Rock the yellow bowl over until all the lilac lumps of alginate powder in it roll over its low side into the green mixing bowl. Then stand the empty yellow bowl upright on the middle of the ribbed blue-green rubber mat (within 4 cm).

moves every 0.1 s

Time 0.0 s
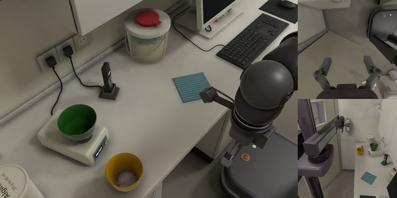C550 R542627323500600500570500572070e561578338

hold
R493500502501497502500
R483500506503493505500
R473499509504490507500
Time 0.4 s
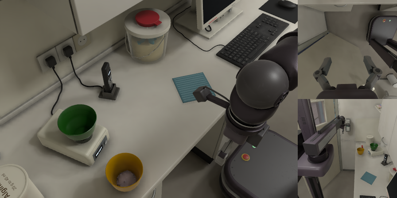C550 R537626324495600502565501576070e559578338

R467499510505487508494
R465498511506486509500
R464497511506486510493
R465496511506486510500
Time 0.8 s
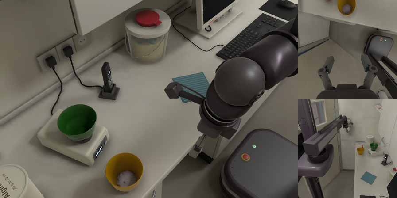C550 R522625329481598508547502588060e552578339

R465495511506486510495
R464494510506486510500
R464494510506486510495
R465493510506486510500
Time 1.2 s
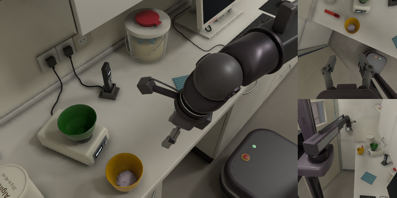C550 R507623334465593511528499596051e545578341

R465492510507486510496
R465492509507486510500
R465491508506486510500
R465491509506486509500
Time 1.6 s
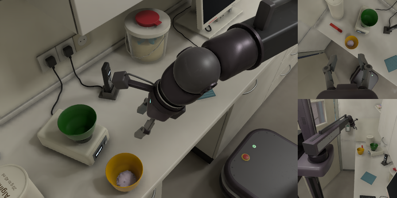C550 R492620338450586511508491599048e538578344

R466490509506486509500
R468490507505488509500
R473491506505490508497
R482494504504493505500
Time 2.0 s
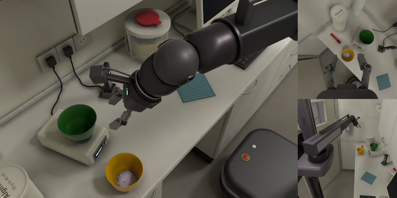C550 R479616341438578508492483598045e531578348

R493497502
hold
hold
hold
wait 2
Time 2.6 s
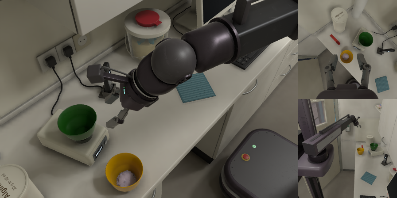C550 R478616341438578508491482598045e530578349

R500501500
R500505500e500505501
R499510500e500510501
R499514500e500514501
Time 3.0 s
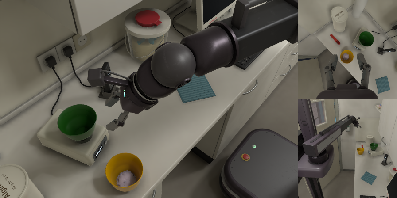C550 R478619341438578508491482598045e530580349

R500517500e500517501
R500520501e500520501
R500524501e499522501
R500527500e498522501
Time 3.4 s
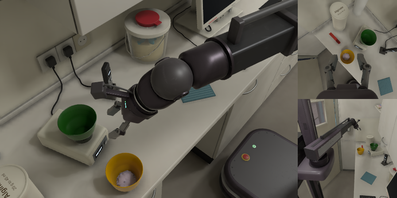C550 R478628341438578508491482598045e530588349

R500529500e497522501
R500528500e498522501
R500527500e499522501
R500526500e500522501
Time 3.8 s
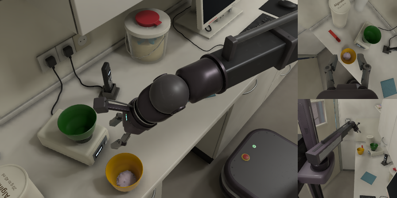C550 R478638341439579508491483598045e529598349

R500526500e500522501
R500527500e500522501
R500527500e499522501
R500527500e500522501
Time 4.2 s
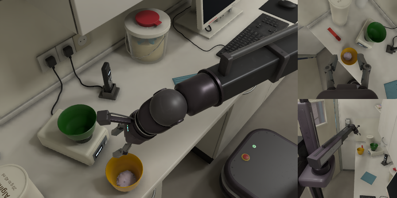C550 R478648341439579508491483598045e529608349

R500527500e500522501
R500525500e500522501
R500526501e500522501
R500526501e500522501
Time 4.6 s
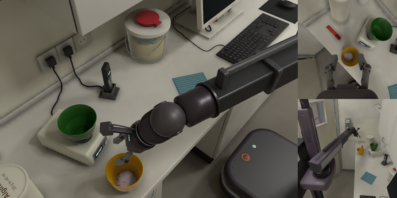C550 R478658341439579508491483598045e529618349

R500527500e499522501
R500526500e500522500
R500526500e500522501
R500526500e500522501
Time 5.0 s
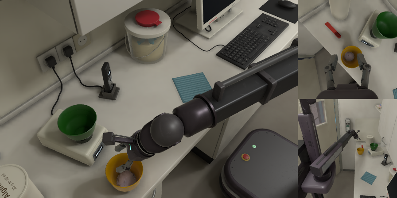C550 R478668341439579508491483598045e529628349

R500526500e500522501
R500527500e499522501
R500526500e500522501
R500526500e500522501
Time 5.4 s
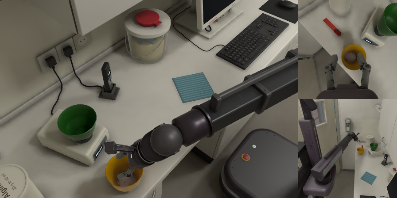C550 R478678341439579508491483598045e529638349

R500526500e500522501
R500527500e499522501
R500526500e500522501
R500526500e500522501
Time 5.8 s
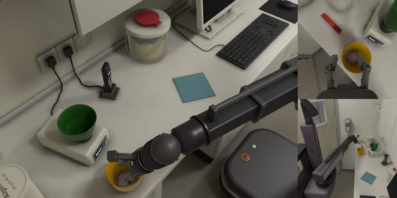C550 R478688341439579508491483598045e529648349

R500526500e500522501
R500525500e501522501
R500522500e502522501
R500517500e503519501
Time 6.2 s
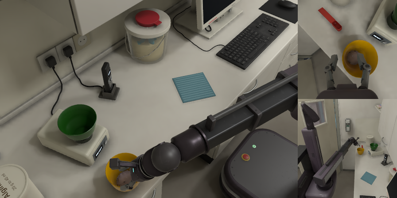C550 R478698341438578508491482598045e529658349

R500511500e501512501
R500506501e500507501
hold
hold
hold
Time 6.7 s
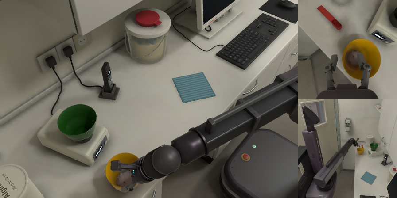C550 R478700341438578508491482598045e530662349

R500502500
R500508500e500508500
R500517500e500516500
R500524500e499522501
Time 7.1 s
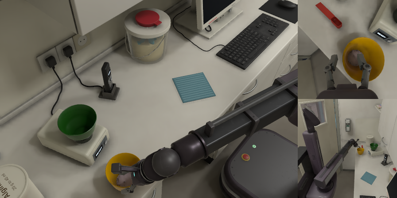C550 R478705341438578508491482598045e530666349

R500526500e498523501
R500525500e499522501
R500520500e501521500
R500512500e501513500
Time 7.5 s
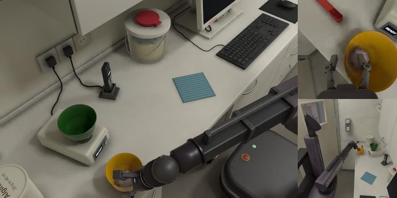C550 R478714341438578508491482598045e530675349

hold
hold
hold
hold
R500500500500499500460
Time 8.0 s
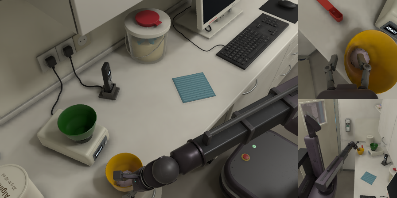C550 R478714341438578508491482598045e530677349

R500500500500499500460
R500500500500500500460
R499500500500500500465
hold
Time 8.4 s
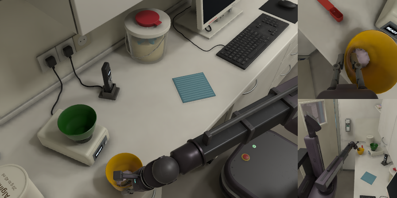C550 R478714341438578508490482598009e530677349

hold
hold
hold
hold
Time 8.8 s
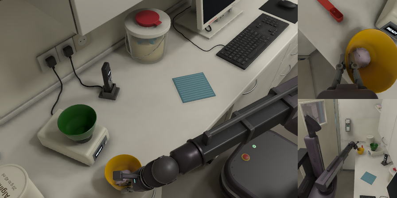C550 R478715341438578508490482598005e530677349

hold
R501499500
R501494500e501494500
R500486500e500486500
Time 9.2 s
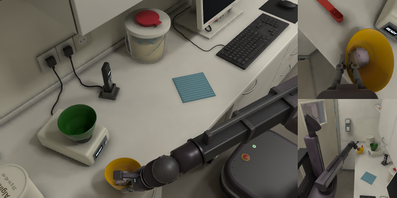C550 R478713341438578508490482598005e530676349

R500478501e500480500
R500473501e502478500
R500472500e502477500
R500475500e501478499
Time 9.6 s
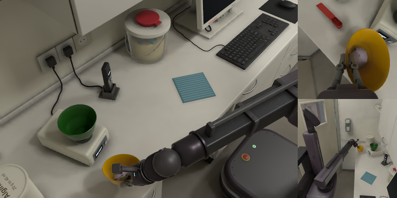C550 R478703341437577508490482598004e530666349

R500481500e498480500
R500490500e498489500
R500497500
hold
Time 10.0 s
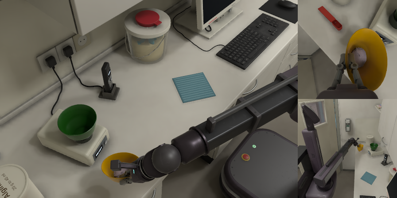C550 R478699341438578508490482598004e530661349

hold
hold
R494497501495499503500
R488494501489497506500
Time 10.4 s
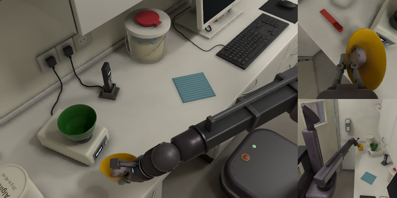C550 R476698341435576503489487599004e530661350

R484491502486495507500
R483488502485494508500
R482486503484494508500
R482484502483494508500
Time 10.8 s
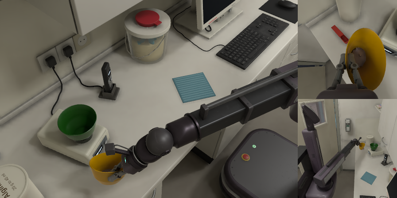C550 R469693342428566481481508598003e527661360

R482482503483495508500
R483481503483495508500
R483479504483494508500
R483478505483494508500
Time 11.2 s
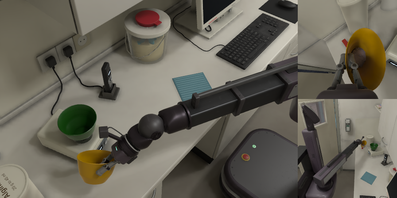C550 R461685344423549460471530591003e522661370

R484477506483495507500
R484477507483496506500
R485476508483496506500
R485475509482496506500
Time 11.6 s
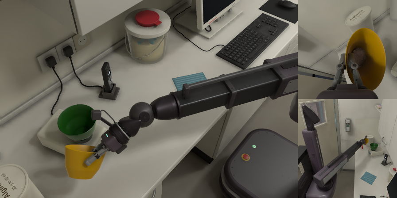C550 R455676347422530445462548579003e517661380

R484474511481497505500
R484474513481498505500
R485474517481498504500
R485475520480499502500
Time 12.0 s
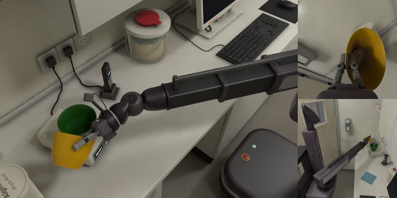C550 R448665354423508437457565562003e510661389

R485478524480500500500
R486482526481500498500
R488485529481500495500
R489489531482500493500
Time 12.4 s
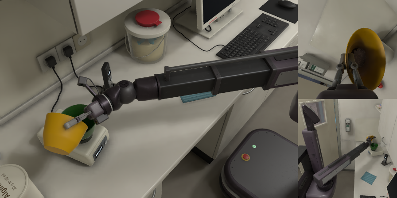C550 R442658365423494437460582541003e504661399

R491492530482501491500
R492493529483501490500
R494494526483500490500
R495496525483500490500
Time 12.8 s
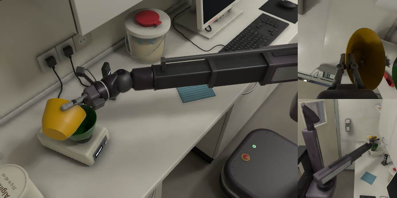C550 R439656377421490439474595518003e502661409

R496497522484500491500
R496498519486500491500
R497498518486500491500
R497498516487500491500
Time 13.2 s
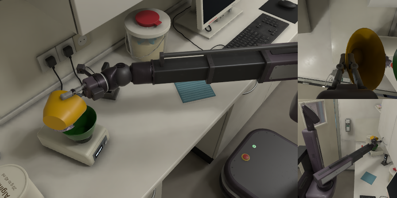C550 R438655386420487442487599497003e501661415

R497498514488500492500
R497498513488500492500
R497498513488499492500
R498498513488499493500
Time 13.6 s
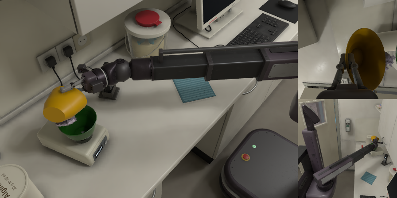C550 R437654392419486443498598479003e501661420

R498498513488499493500
R499498512488499493500
R499497512488499493500
R499497513488498494500
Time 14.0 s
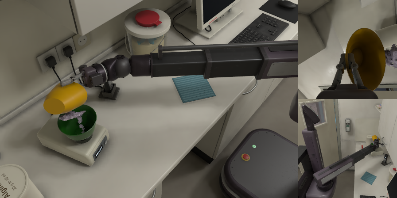C550 R436654397418484445509592461003e501661424

R499496512487498494500
R500495511487498494500
R501494511487498495500
R501493512487498496500
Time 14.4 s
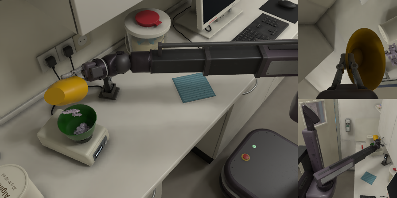C550 R436651402419480445517582445003e500661428

R501492511487498496500
R502491510487498497500
R503490510486498498500
R503489510486498498500
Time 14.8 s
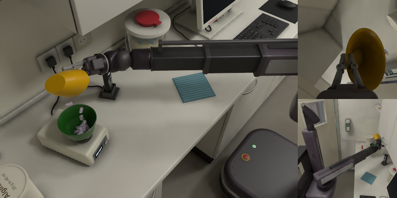C550 R437648406419473448522568430003e501661431

R504489509486497499500
R504489508486497499500
R504489508487498499500
R504490507488498499500
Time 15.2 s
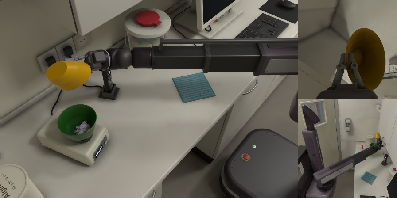C550 R439643410421464451526553419003e502661433

R502494504492499500500
R501497502
hold
hold
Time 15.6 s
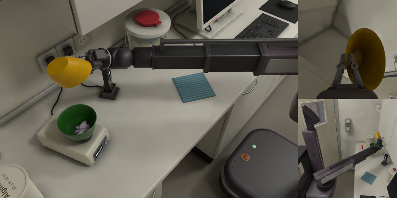C550 R440642411421461452526549417003e502661433

R507506502505501499500
R514513505511502497500
R519518507515502496500
R520521508517503496500
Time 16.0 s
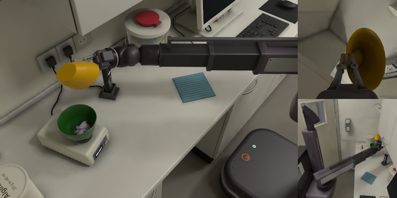C550 R446648413418473449527561425003e509661436

R521522508518503496500
R522523508518503495500
R522523509518503495500
R522523510518503496500
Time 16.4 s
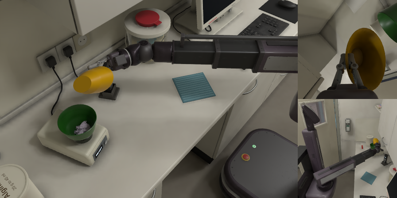C550 R455658416415493448528577443003e520661439

R522522510518503496500
R522522509518503495500
R522523509518503495500
R522522510518503495500
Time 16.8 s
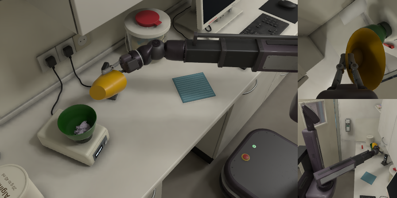C550 R465667420413512453532588464003e530661441

R522522511518503495500
R522521511518503495500
R521520511518503495500
R521520511518502495500
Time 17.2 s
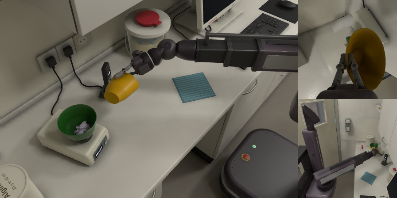C550 R474676425412530462537592487003e540661441

R522519511517502494500
R522519511517502494500
R522518511518502494500
R522517511518502494500
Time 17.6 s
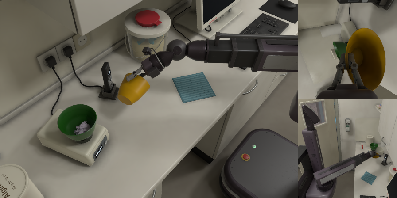C550 R484684429415546475545589510003e549661440

R523516512518503493500
R523515512517502493500
R523514512518502493500
R522513512518502492500
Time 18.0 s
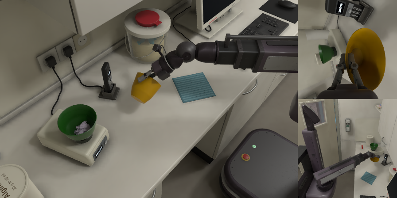C550 R494690434420559492554578531003e557661437

R523513512517502492500
R524512513517501492500
R524510513516501491500
R524509512516501490500
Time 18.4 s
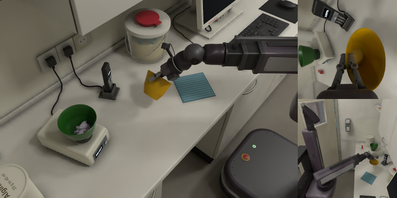C550 R504695440428569509564561547003e563661435

R524509512516501490500
R524508512516501490500
R525507512515501489500
R525506512515501488500
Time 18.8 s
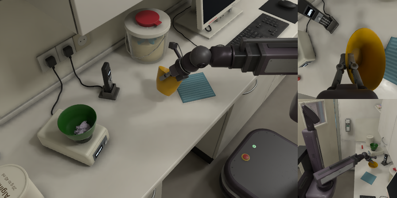C550 R515698445440576526573537558003e568661432

R526505513514502487500
R526504512513502487500
R526503511513501487500
R525501511513501486500
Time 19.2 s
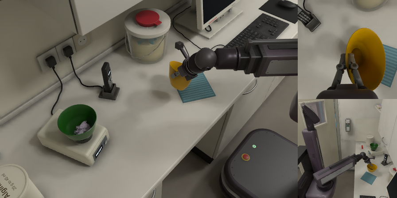C550 R527700450456579543578511561003e572661429

R525500511512501486500
R524499511511501486500
R521498509509501488500
R516498507507501491500
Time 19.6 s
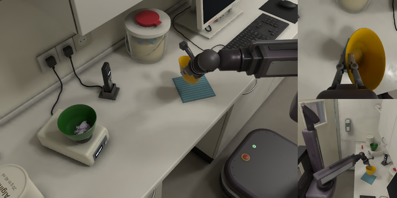C550 R536699454471578555579487560003e574661427

R508499504504501495500
hold
R500500500
hold
R500500500
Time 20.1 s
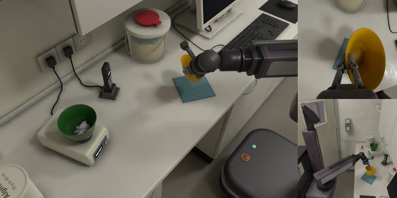C550 R538699455474578557579483559003e575661427

R500505500e499505500
R500513500e499513500
R500521500e499520500
R500525500e499522500
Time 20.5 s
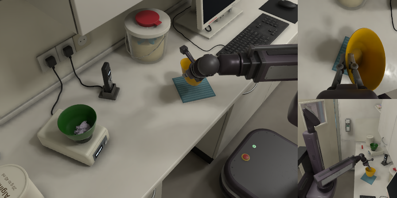C550 R538705455474578557579483559003e575666427

R500524500e499523500
R500519500e499520499
R500510500e499511499
hold
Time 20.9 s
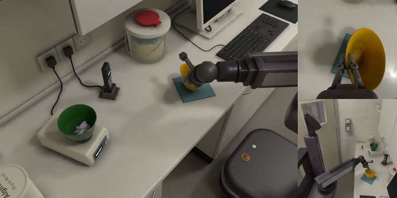C550 R538712455474578557579483559003e575674427

R500499500500500499500
hold
hold
R500500500500500500540
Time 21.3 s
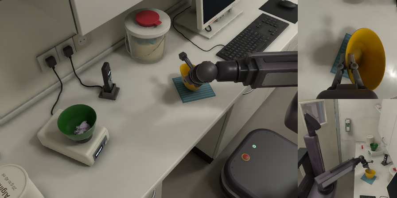C550 R538712455475578557579483559003e575674427

hold
hold
hold
hold
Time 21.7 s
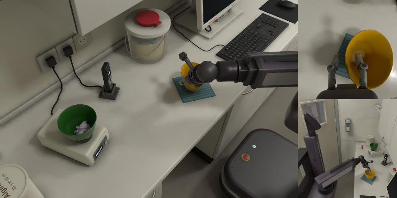C550 R538712455475578557579483559042e575674427

hold
hold
hold
R500499500
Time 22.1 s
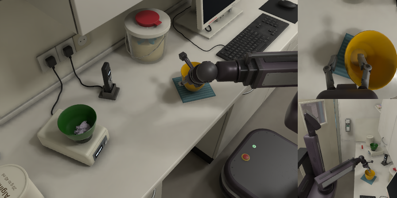C550 R538712455475578557579483559046e575674427

R500494500e500495500
R500486500e500487500
R500478500e500480499
R500473500e501477498
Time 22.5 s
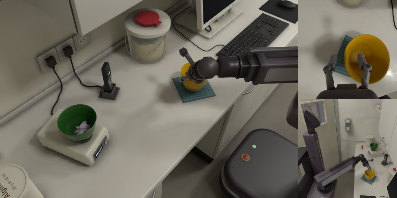C550 R538705455474578558579482559046e575669427

R500471500e501478498
R500472500e501478499
R500473500e500478500
R499475500e500478500
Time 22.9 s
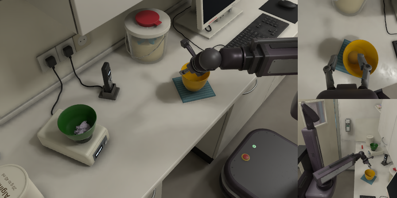C550 R538695454474577559579482559046e575658426

R499480500e499478502
R500488501e499487502
hold
R500501500
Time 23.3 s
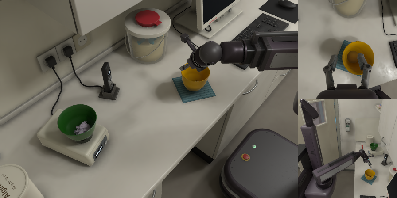C550 R538690455475578557579483559046e574652427

hold
hold
hold
hold
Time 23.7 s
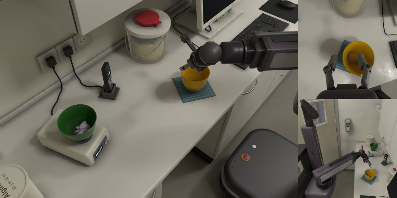C550 R538691455475578557579483559046e574653427

hold
hold
hold
hold
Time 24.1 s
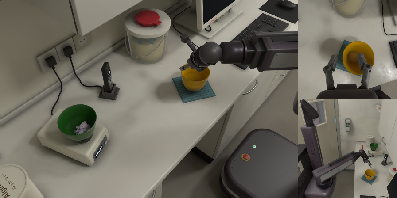C550 R538691455475578557579483559046e574652427

done
